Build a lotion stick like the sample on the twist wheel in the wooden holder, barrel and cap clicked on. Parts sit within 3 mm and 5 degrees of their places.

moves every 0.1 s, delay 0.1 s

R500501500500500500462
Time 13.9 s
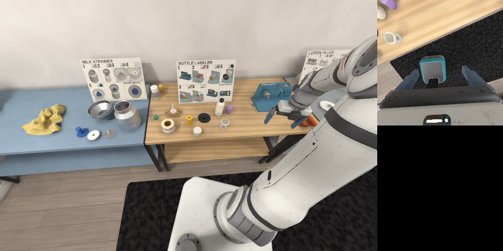C554 R607629347500600501597500476110e561520283

R496503503
R490507507
R481512514500501500500
R473517521
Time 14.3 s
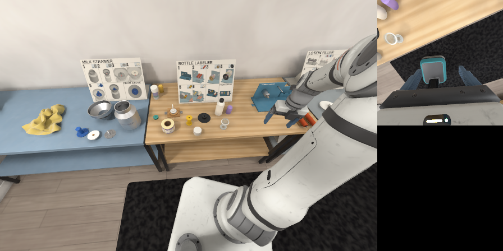C554 R604631349500600501597500476089e561520284

R467520527500502500500
R464522528
R463522529500502500500
R463523528
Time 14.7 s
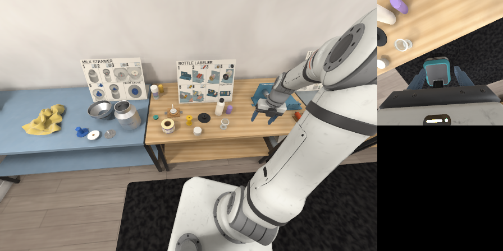C554 R590639359500600500597500474072e559523292

R463523529500502500500
R463523528
R463522529501502501500
R463523528
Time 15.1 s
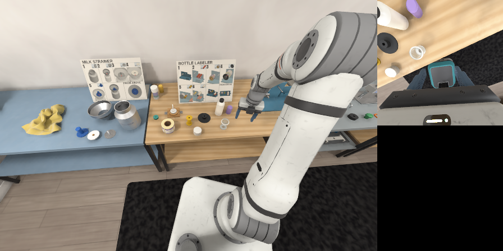C554 R574648372501600500596499471072e556527303

R466523526501501500500
R470524523500501500500
R478521518
R487518511500501501500
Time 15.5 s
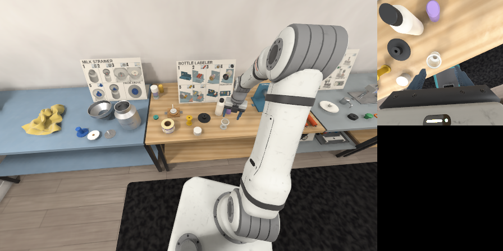C554 R560659383501600500595499470072e550535317

R494511505
R498505501
hold
hold
R499507500
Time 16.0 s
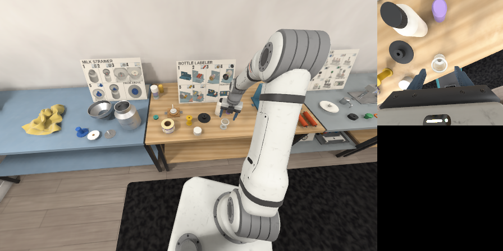C554 R558661384500600500595500469072e550537319

R498513500
R498519500
R499520500
R499517499
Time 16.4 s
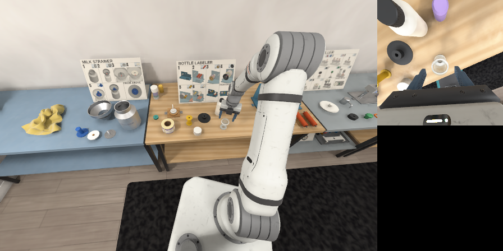C554 R558665384500600500595500469072e550539322

R500511500
R500506499
hold
hold
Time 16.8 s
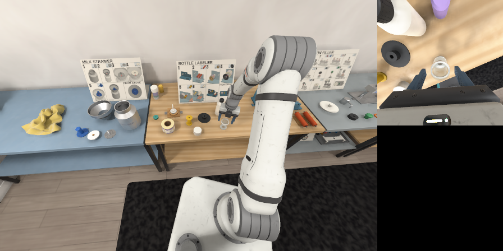C554 R557671384500600500595500469072e550542324

hold
R500500500500500500460
R500500500500500500460
R500501500500500500460
R500501500500500500460
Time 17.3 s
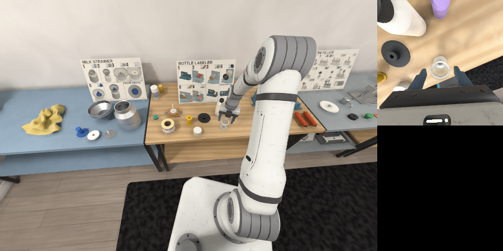C554 R557670384500600500595500469065e550541324

R500501500500500500460
R500501500500500500460
R500501500500500500490
R500501500500500500490
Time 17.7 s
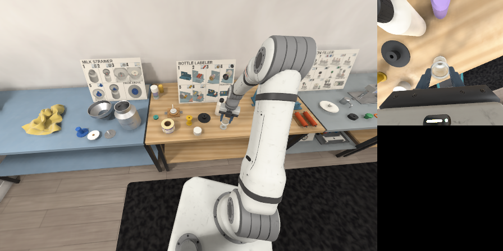C554 R557670384500600500595500469045e550542324

R499497500500500500490
R498490500
R495483501
R491479503
R491482504
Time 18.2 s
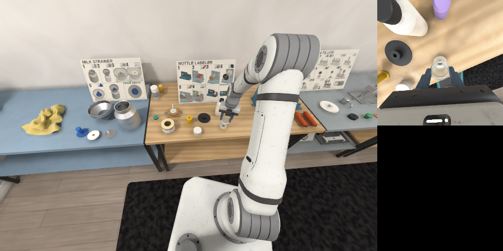C554 R556666384500600500595500469045e549540322

R495491502
hold
hold
hold
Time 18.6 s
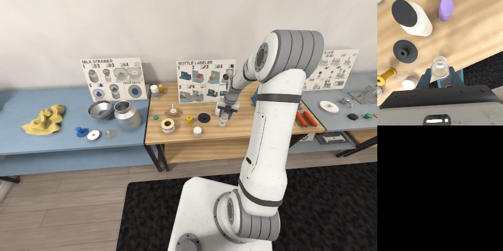C554 R554661385500600500595500469045e548538320

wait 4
R495495502
R488488504
R474483509
R462484514
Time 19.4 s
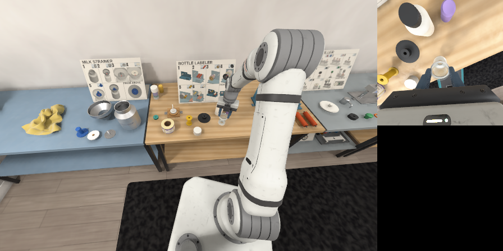C554 R552659386500600500595500469045e547537319

R455486518
R452489518500500500500
R451490518
R451491518
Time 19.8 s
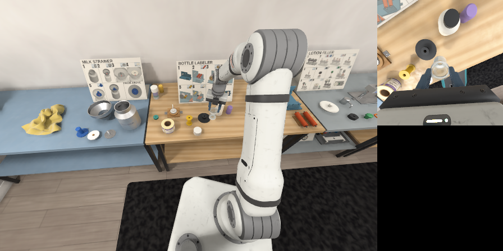C554 R534652393500600500595500469045e538537320

R451491518
R451491518
R451490519
R451491519
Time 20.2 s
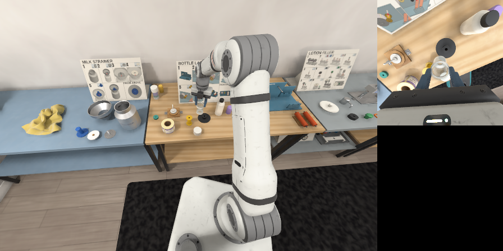C554 R514648400500600500595500469045e529541323

R451491519501500500500
R451491518
R451492518
R452494518
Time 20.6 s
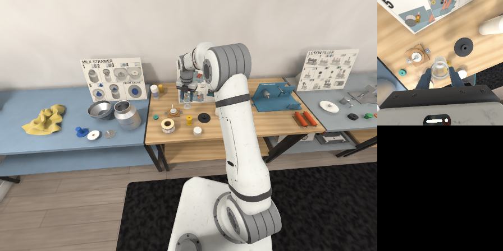C554 R493644408500600500595500469045e519548327

R454498518
R459503515
R472509510
R485512506
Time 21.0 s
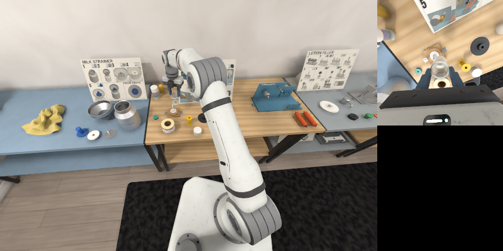C554 R474642415500600500595500469045e509559333

R495508502
hold
R500501500
R500501500
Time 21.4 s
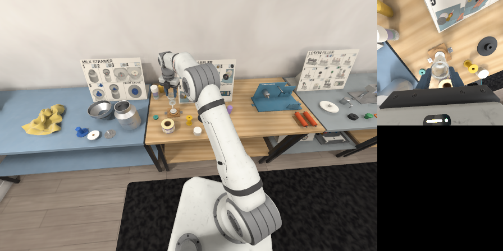C554 R470645417500600500595500469045e507563334

R500502500
R500504500
R499508500
R499518500
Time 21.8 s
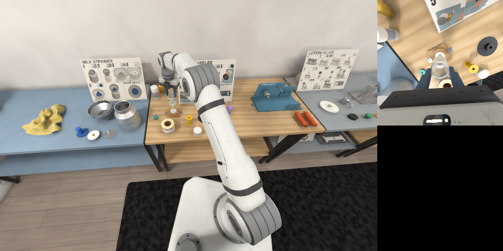C554 R470646417500600500595500469045e507563335

R500526500
R500530500
R500530500
R500523500
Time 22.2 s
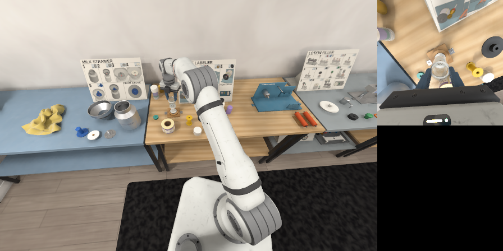C554 R470655417500600500595500469045e506567336

R500517499
R500511499
R500509499
R500510500
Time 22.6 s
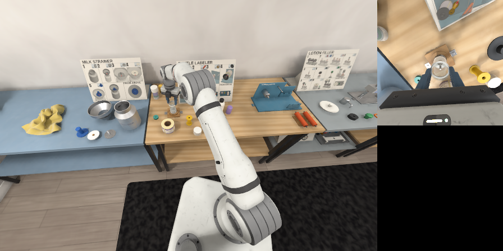C554 R469663417500600500595500469045e505570338

R500513500
R500516500
R500518500
R500516500
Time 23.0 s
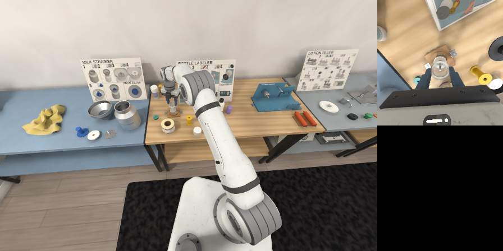C554 R469665418500600501595500469045e504571339

hold
hold
R500509500
R500504499
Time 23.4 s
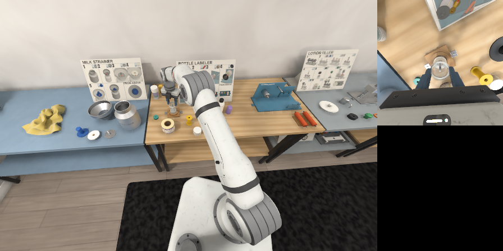C554 R469665418500600501595500469045e504572339

R500500499
R500497499
R500496500
hold
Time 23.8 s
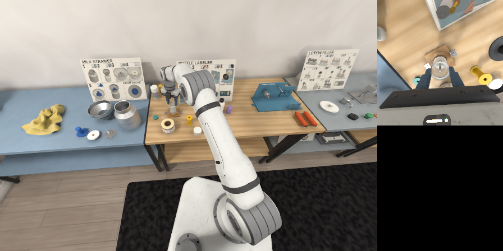C554 R470664417500600500595500469045e505570338

hold
hold
R500502499
R501504499
R500504499
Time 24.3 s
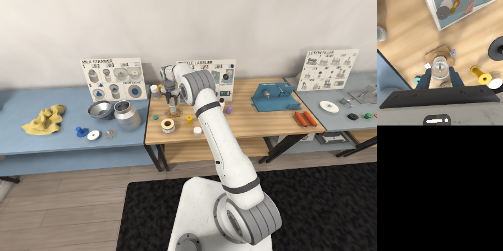C554 R470664417500600500595500469045e505570338

R500504500
hold
hold
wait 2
R500502500500500500515
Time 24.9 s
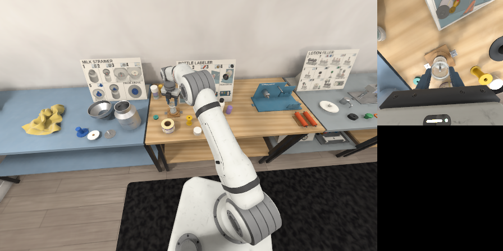C554 R470665417500600500595500469045e505571338

hold
hold
hold
hold
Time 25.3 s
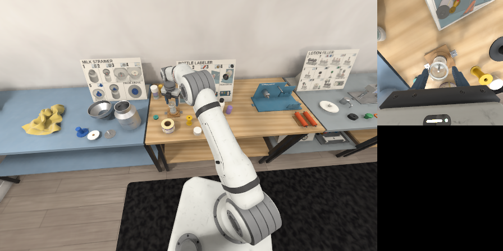C554 R470665417500600500595500469060e505571338

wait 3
R500496500
R500491500
R500488500
R500490499
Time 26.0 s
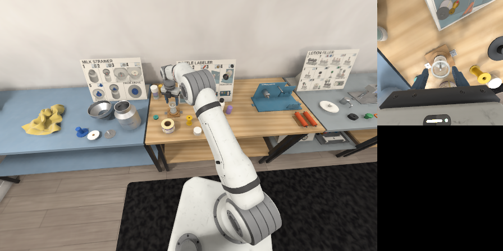C554 R470662417500600500595500469060e505570338

R500494500
hold
hold
hold
R499494497
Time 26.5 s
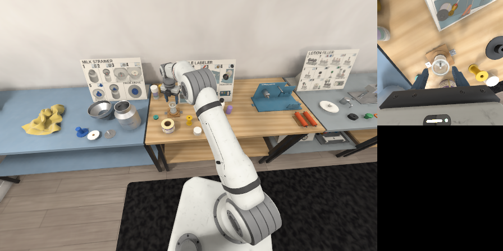C554 R470660417500600500595500469060e505569337

R495489492
R485492480
R475502471
R466514471
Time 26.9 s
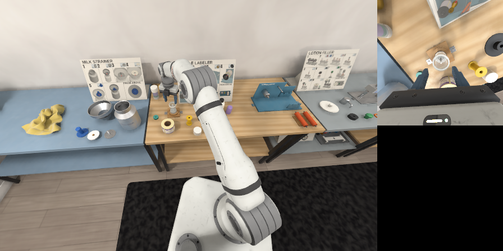C554 R467657413500600500595500469060e504565335

R462522477
R460529487
R460531495
R465533500
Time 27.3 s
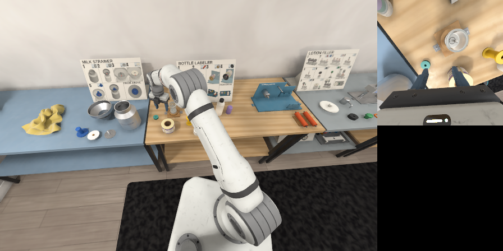C554 R452664404500600500595500469060e496567331

R472533503
R483527503
R492519502
R498509501
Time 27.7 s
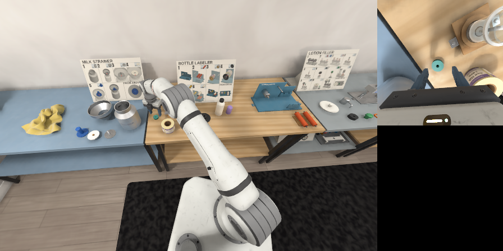C554 R440677404500600500595500469060e488582334

hold
hold
hold
R499507501
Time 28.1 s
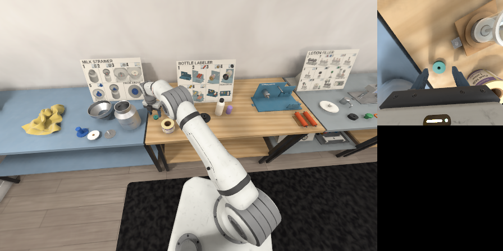C554 R439679404500600500595500469060e488583334

R498514501
R498516501
R499512500
R500507500
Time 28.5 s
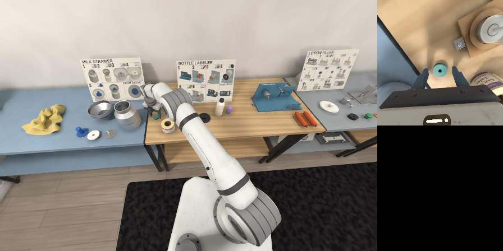C554 R439684405500600500595500469060e487587335

hold
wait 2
R500500499500500500460
R500501500500500500460
R500501500500500500460
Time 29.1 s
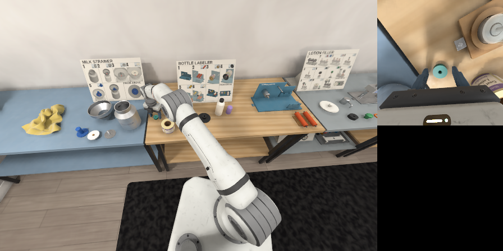C554 R439685405500600500595500469060e487588335

R501501500500500500460
R500501500500500500460
R500501500500500500463
hold
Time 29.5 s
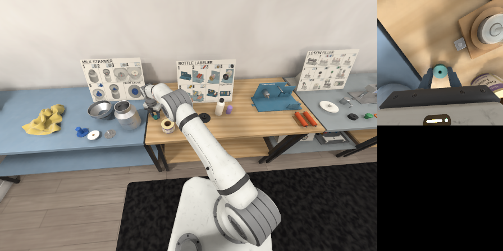C554 R439685405500600500595500469036e487588335

hold
R500497499
R501490499
R502482500
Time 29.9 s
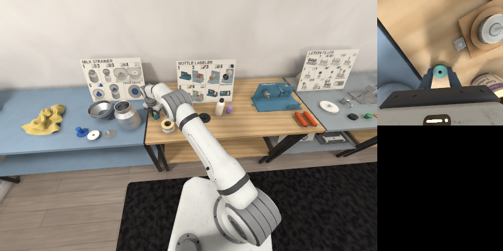C554 R439684405500600500595500469036e487587335

R505475500
R505479500
R503489500
hold
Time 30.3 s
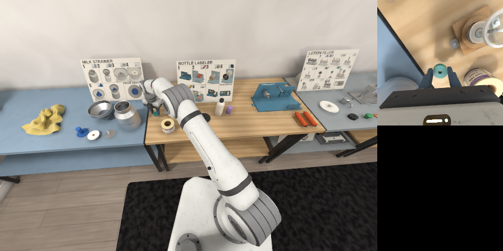C554 R440675405500600500595500469036e488581334

hold
hold
R501493500
R502485501
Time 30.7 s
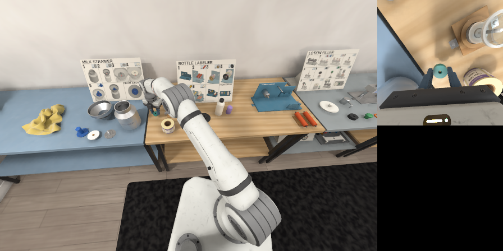C554 R440675405500600500595500469036e489581334

R506472503
R512465505
R523465509
R533472513
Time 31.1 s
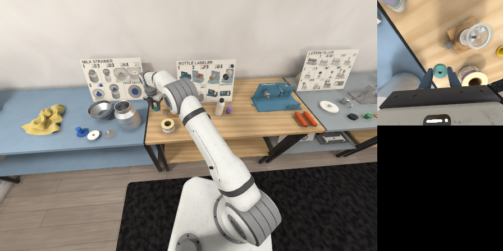C554 R446661407500600501595500469036e493572333

R540482516
R542490517
R541498516
R536503514
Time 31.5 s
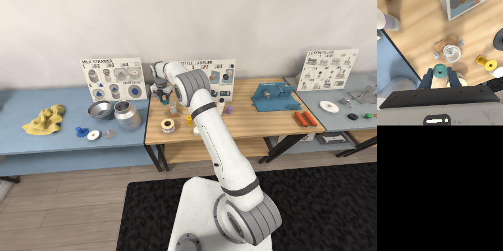C554 R463655414500600500595500469036e502567335

R524506510
R513508505
R505506502
R502503501
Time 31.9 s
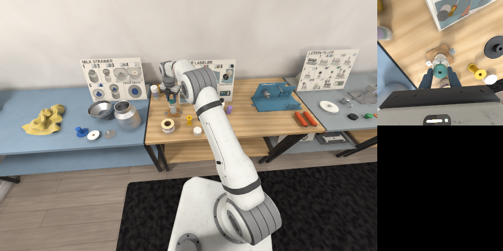C554 R470658417500600500595500469036e506567337

hold
hold
R500504499
R500507499
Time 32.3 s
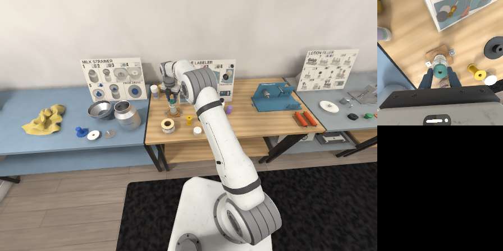C554 R470658417500600500595500469036e506568337

R500508500
R499507500
R500506500
R500505499
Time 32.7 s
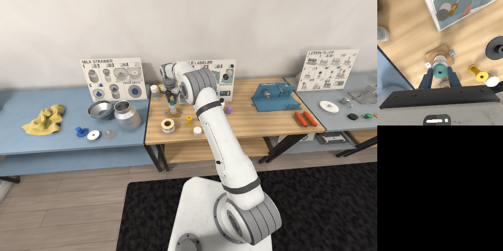C554 R470661417500600500595500469036e505569337

hold
R500501500
hold
hold
R500501500500500500516
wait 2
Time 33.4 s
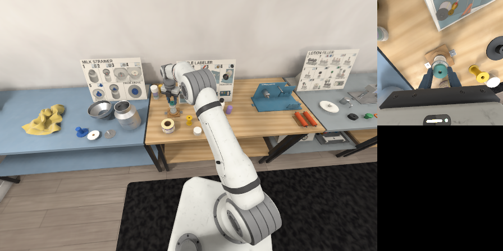C554 R470661417500600500595500469036e505569338

hold
hold
hold
hold
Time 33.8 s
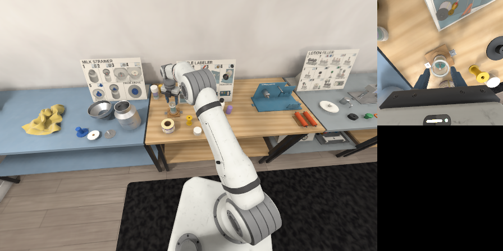C554 R470661417500600500595500469052e505569338

hold
R510498500500502500508
R522495500500504500500
R538490501500507500500
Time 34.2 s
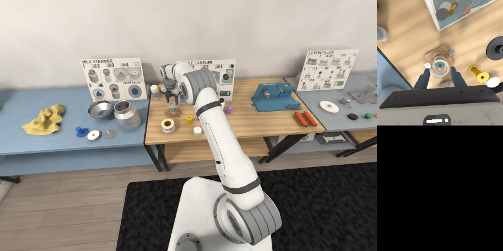C554 R471661417500600500595500468052e506569337

R548488501500509500500
R554486501500510500500
R555486500500510500500
R555486501500510500500
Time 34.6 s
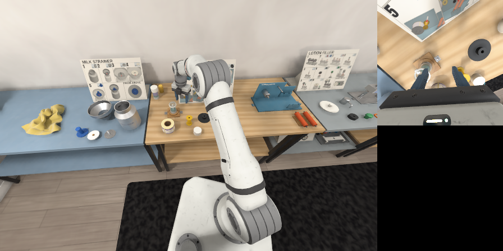C554 R492655417500600500589500455060e519558336

R555486501500510500500
R555486501499510499500
R555485501499510499500
R555486501500510500500
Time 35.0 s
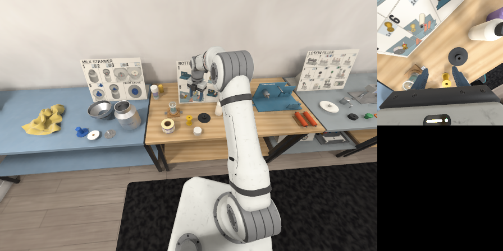C554 R513650418500600500583500444060e528553334

R555486501500510500500
R555486501500510499500
R555486502500510499500
R555487501500510500500
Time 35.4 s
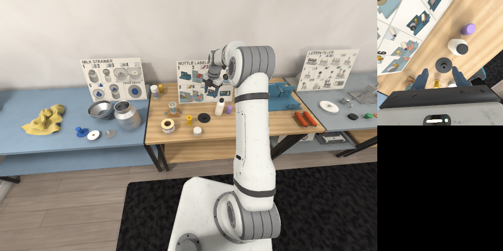C554 R536643418500600500574500433060e539550332

R555488501500510500500
R555497501500510500500
R552509502500510499500
R540529501500510499500
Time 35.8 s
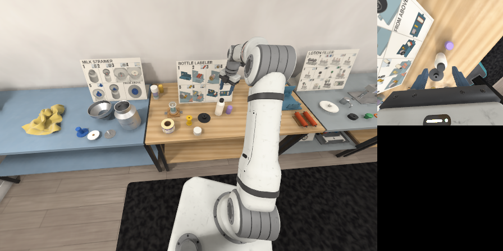C554 R559639419500600500563500423060e550549332

R526545500500510500500
R512552500500510500500
R505550500500509499500
R500539500500507499500
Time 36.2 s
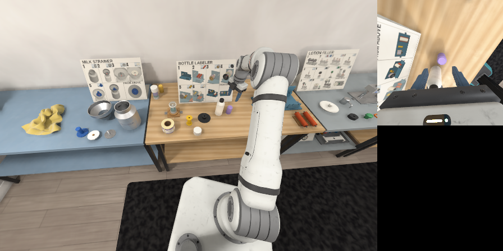C554 R572657419500600500550500413060e557559338

R499526499500504500500
R499513499501502500500
hold
hold
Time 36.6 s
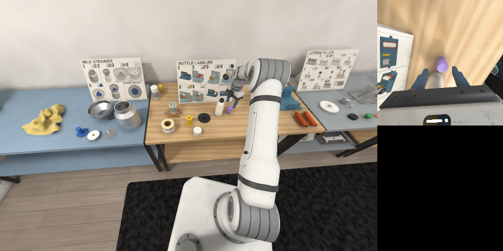C554 R572667419500600500545500411060e557562340

hold
R501505498
R501509495
R501514495
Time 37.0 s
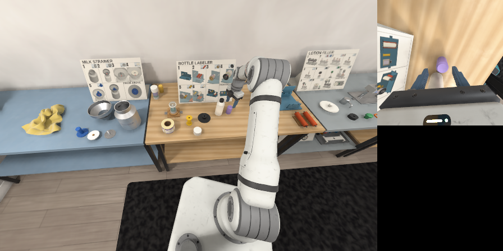C554 R572667419500600500545500411060e557561340

R500516498
R500514499
R500510499
hold
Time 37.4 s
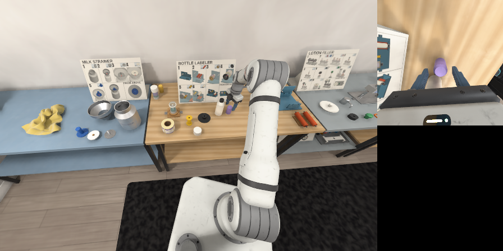C554 R572673418500600500545500411060e558563341

hold
hold
R500501500500500500460
R500501500500500500460
R500501500500500500460
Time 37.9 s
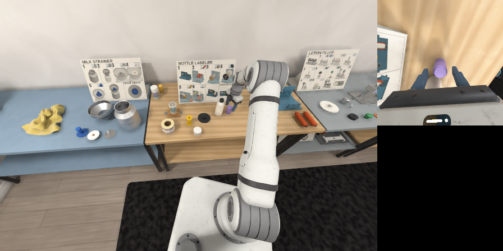C554 R572674418500600500545500411060e558564341

R500500500500500500460
R500500500500500500460
R500501500500500500460
hold
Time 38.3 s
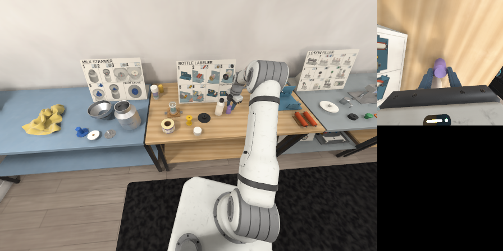C554 R572673418500600500545500411036e558564341

hold
R500497500
R500490500
R500482500
R500475499
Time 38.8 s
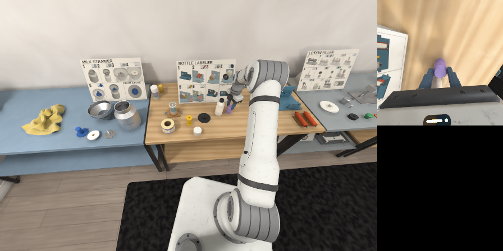C554 R572672418500600500545500411036e558563340

R500478499
R500488500
hold
hold
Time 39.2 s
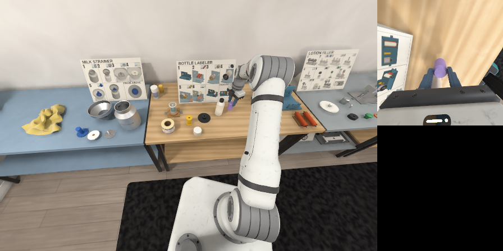C554 R572663418500600500545500411036e557559338

hold
R500491500500499500500
R500480500500497500500
R500464500500494500500
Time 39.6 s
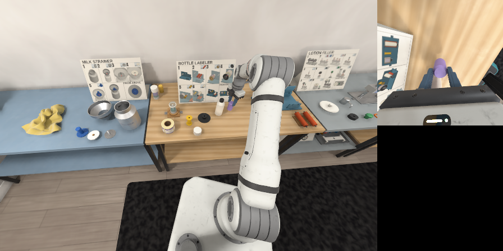C554 R572662418500600500545500411036e557558338

R499454499500493500500
R499447500500492500500
R498447499499491500500
R493449497499491500500
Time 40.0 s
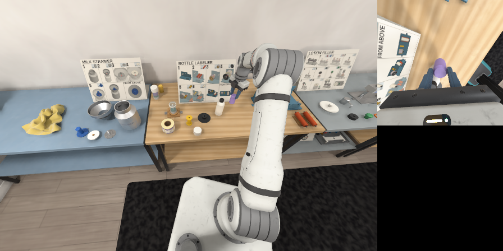C554 R572644418500600501554500416036e556551332

R484453494500492500500
R470465489500492500500
R458479485500492500500
R451495485500491500500
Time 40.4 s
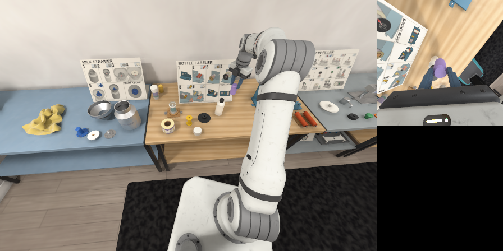C554 R565625415500600500564500423036e552543326

R449506486500491500500
R448512488499491501500
R448513490499492501500
R448513493500492500500
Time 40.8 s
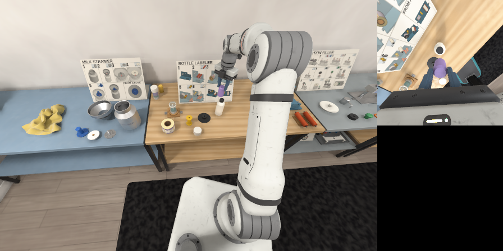C554 R544625409500600500573500432036e543538321

R447513495500492500500
R447514497500491500500
R448514499500491501500
R448513502500491501500
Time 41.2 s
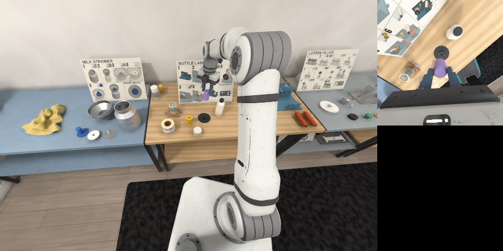C554 R522630407501600500581499441036e533539321

R447513504500492501500
R447514506500492500500
R448514508500492500500
R448513511500491500500
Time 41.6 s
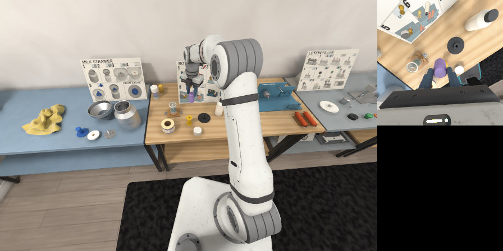C554 R500636409500600500588499452036e523544325

R449514513500491501500
R453515514501492501500
R459516513501493501500
R471516510501494500500
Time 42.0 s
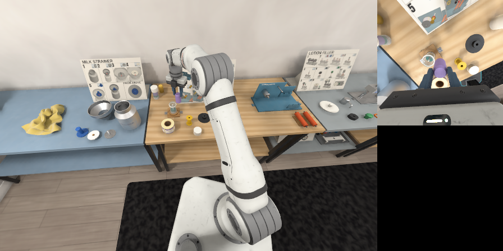C554 R479641414500600500593500463036e512556331

R482514506500496500500
R492509503
hold
hold
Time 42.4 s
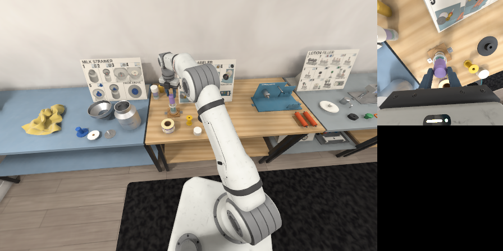C554 R470647417500600500595500469036e506564335

hold
hold
R500503500
R500506499
R500507499
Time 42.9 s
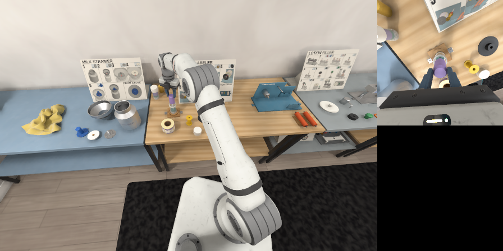C554 R470647417500600500595500468036e506564335

R500507500
R500509500
R500511500
R501515499
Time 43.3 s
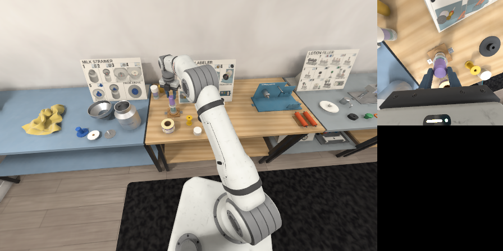C554 R470650417500600500595500468036e506565335

R500518500
R500520500
R500520500
R500516499
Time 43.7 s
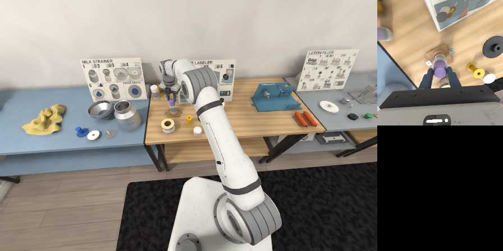C554 R470657417500600500595500468036e506568337

R500510499
R500505500
hold
hold
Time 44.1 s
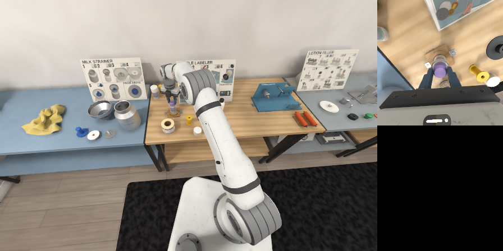C554 R470661417500600500595500468036e505569338

hold
R500500500500500500516
hold
hold
R500501499
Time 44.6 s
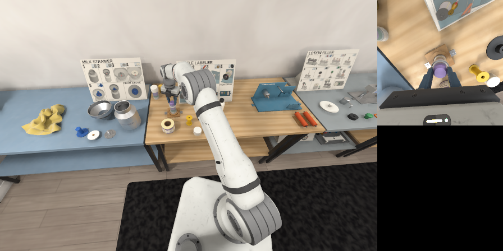C554 R470661417500600500595500468036e505569338

hold
hold
hold
hold
R502493497500499500524
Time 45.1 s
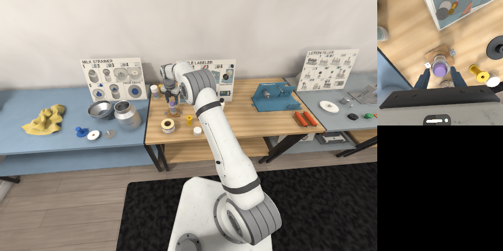C554 R470661417500600500595500468052e505569338

R505485491
R512482476
R520486462500499500500
R527492455500498500500
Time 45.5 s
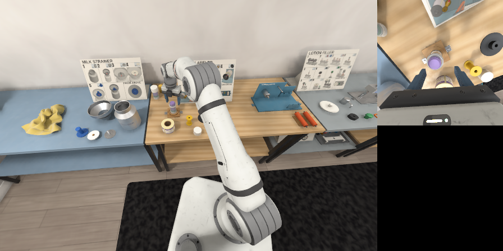C554 R473656410500600500595500469075e507562334

R532499454500498500500
R535504457499498500500
R538506459499498500500
R541506462
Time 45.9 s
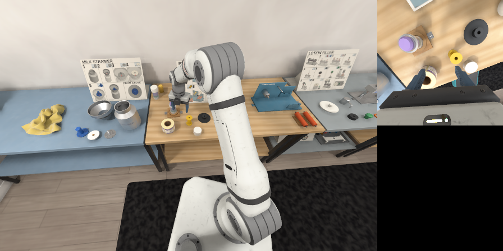C554 R487655392500600500596500472076e514545322

R543508465500498500500
R543514470
R542522474499498499500
R534531482499498499500
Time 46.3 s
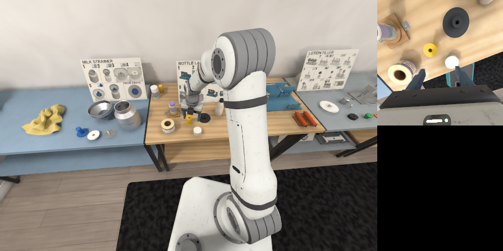C554 R504660378499600501597501474076e523536315

R524536488
R513532494500499500500
R505523497500499500500
R501512499
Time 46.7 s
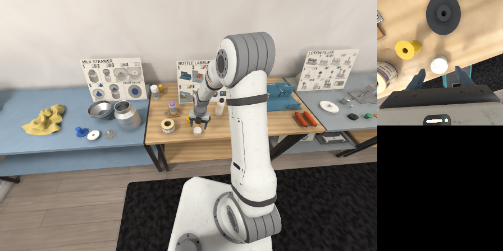C554 R513673374500600500597500477076e526539320

hold
hold
hold
R498507500
R497514500
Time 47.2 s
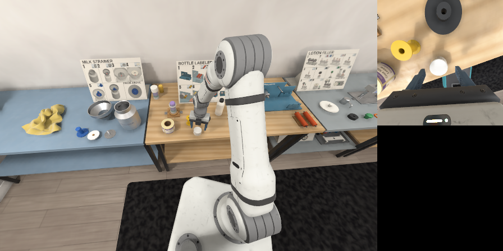C554 R513675374500600500597500477076e526541322

R497521500
R498522500
R500518500
R500512500
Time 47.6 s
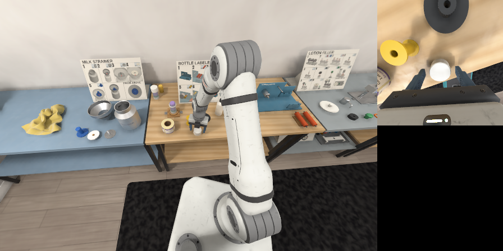C554 R512683374500600500597500477076e524545326

R500507499
hold
hold
hold
R500500500500500500460
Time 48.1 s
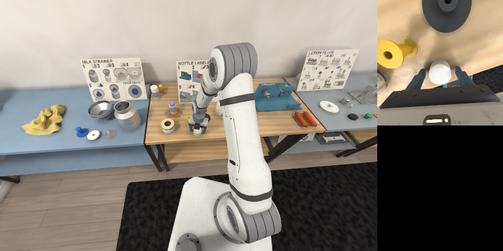C554 R512685373500600500597500477076e524547327

R500500500500500500460
R500501500500500500460
R500501500500500500460
R500501500500500500460
R500501500500500500460
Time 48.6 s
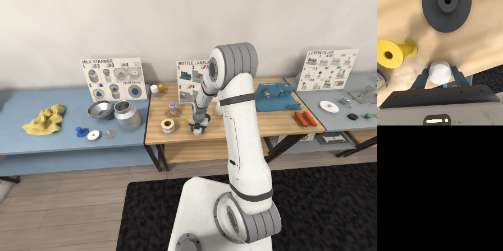C554 R512685374500600500597500477056e524547327

R500501500500500500490
R500501500500500500490
R500500500500500500490
R500494500
R500486500
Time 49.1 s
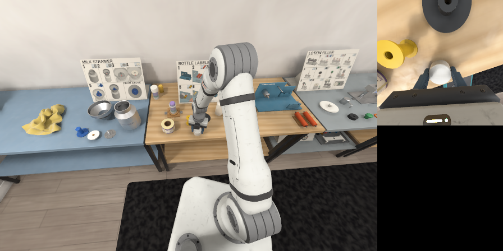C554 R512684374500600500597500477052e524546327

R500478500
R499476500
R499484501
hold
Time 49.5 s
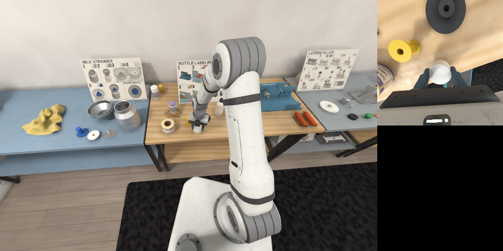C554 R512676374500600500597500477052e525541322

R500501500
hold
R500499500
R500492501
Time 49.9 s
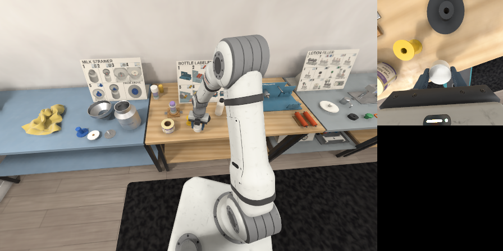C554 R512675374500600500597500477052e525541322

R498483502
R493471507500501500500
R486463514500502500500
R477466523500502500500
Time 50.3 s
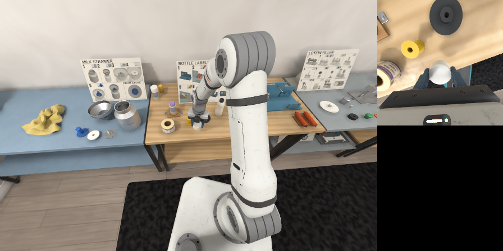C554 R511668375500600500597500476052e526537318

R470475530500502500500
R466486536500502500500
R464493538500502500500
R463496538500502500500
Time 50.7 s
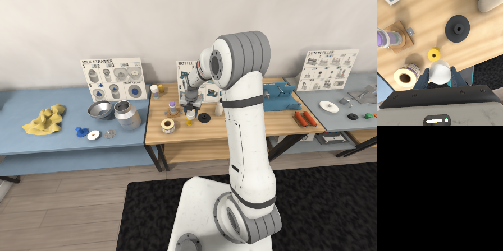C554 R499656387500600500596500473052e522539318

R462496538
R463497538501502500500
R463498537
R466501535501502500500
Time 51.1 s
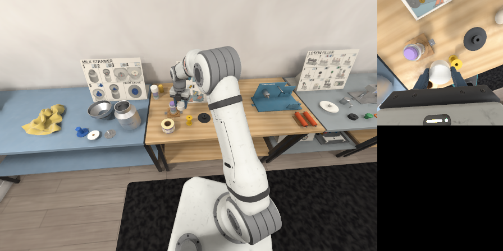C554 R484654403501600500596499471052e514550327

R469503531
R478507523500501501500
R487509514
R495506506
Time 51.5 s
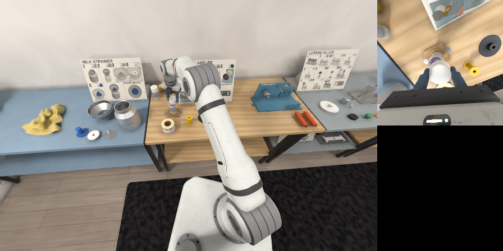C554 R471654415501600500595499469052e507564335

hold
hold
R500501499
R500502500
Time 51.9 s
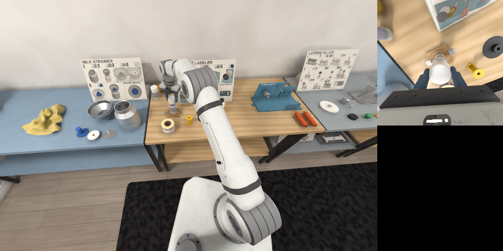C554 R470656417500600500595500469052e506567337

R500507500
R500512500
R500512499
R500509499
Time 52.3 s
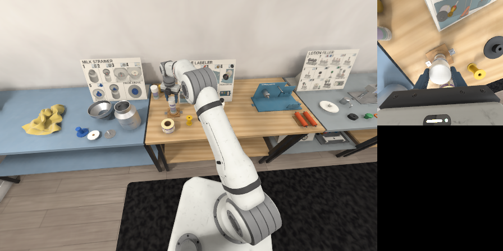C554 R470658417500600500595500469052e506568337

R500507499
R500507500
R500506500
R500505500
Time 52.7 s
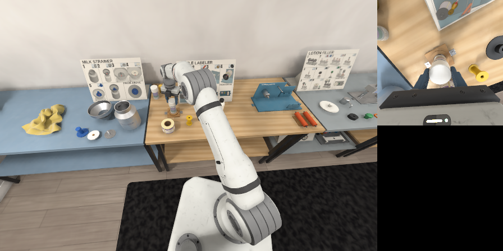C554 R470661417500600500595500469052e505569338

hold
R500502500
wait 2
R500505500
R500509500
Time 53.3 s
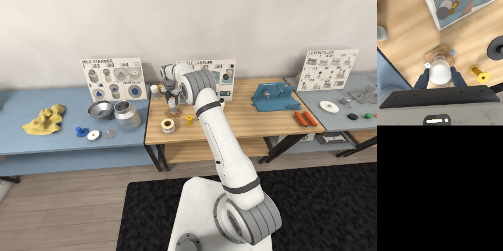C554 R470662417500600500595500469052e505570338

R500512500
R500515500
R500515500
hold
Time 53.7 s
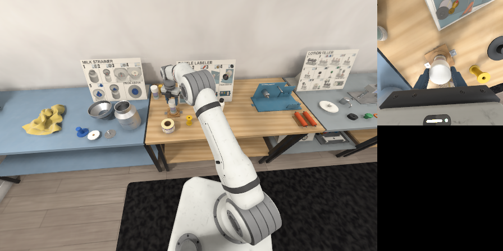C554 R469663417500600500595500469052e505571339

hold
R500509500
R500503500
R500499500
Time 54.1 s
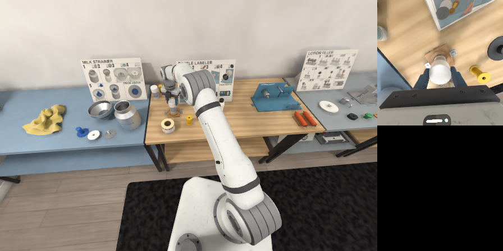C554 R469663417500600500595500469052e505570339

R500496500
hold
R500497500
hold
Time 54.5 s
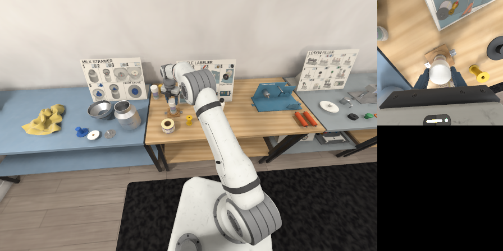C554 R470661417500600500595500469052e505570338

hold
hold
hold
R500502499
R500504499
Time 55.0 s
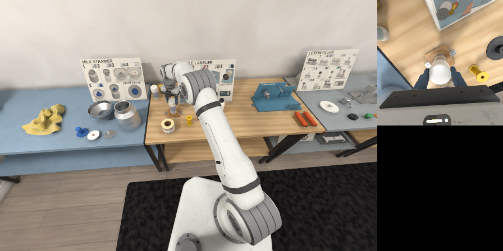C554 R470661417500600500595500469052e505569338

R500505500
R500504500
hold
hold
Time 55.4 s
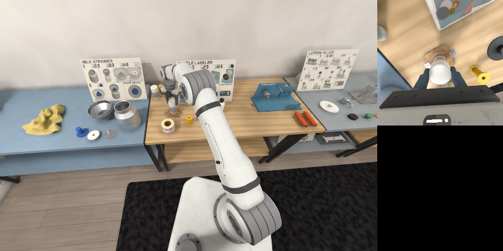C554 R470663417500600500595500469052e505570338

R500502500500500500518
hold
hold
hold
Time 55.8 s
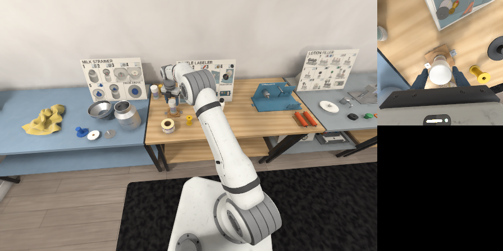C554 R470663417500600500595500469066e505570338

hold
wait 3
R500494499
R500486499
R500473500
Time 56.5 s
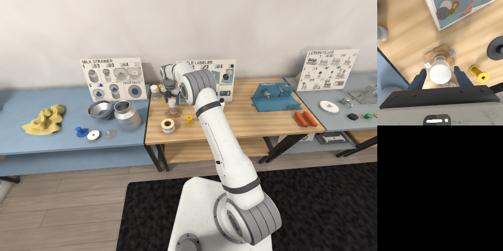C554 R470661417500600500595500469070e505570338

R500464500
R500461500
R500465500
R500475500
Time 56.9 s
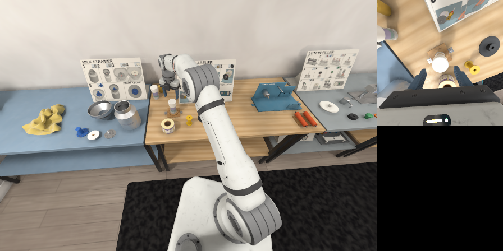C554 R470646417500600500595500469070e506564335

R500485500
R500493500
hold
hold
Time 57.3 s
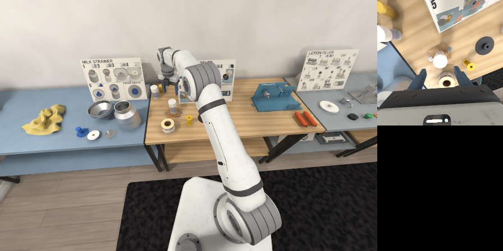C554 R470640417500600500595500469070e507562334

hold
hold
hold
hold
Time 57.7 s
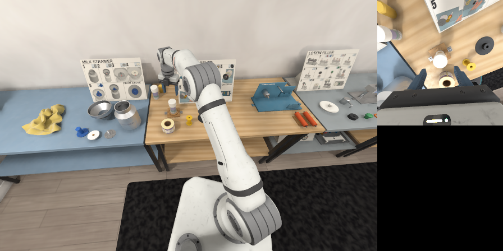C554 R470640417500600500595500469070e507562334

hold
hold
hold
hold
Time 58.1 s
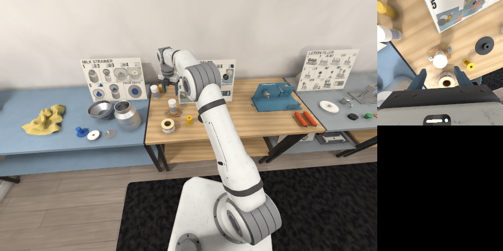C554 R470640417500600500595500469070e507562334

done
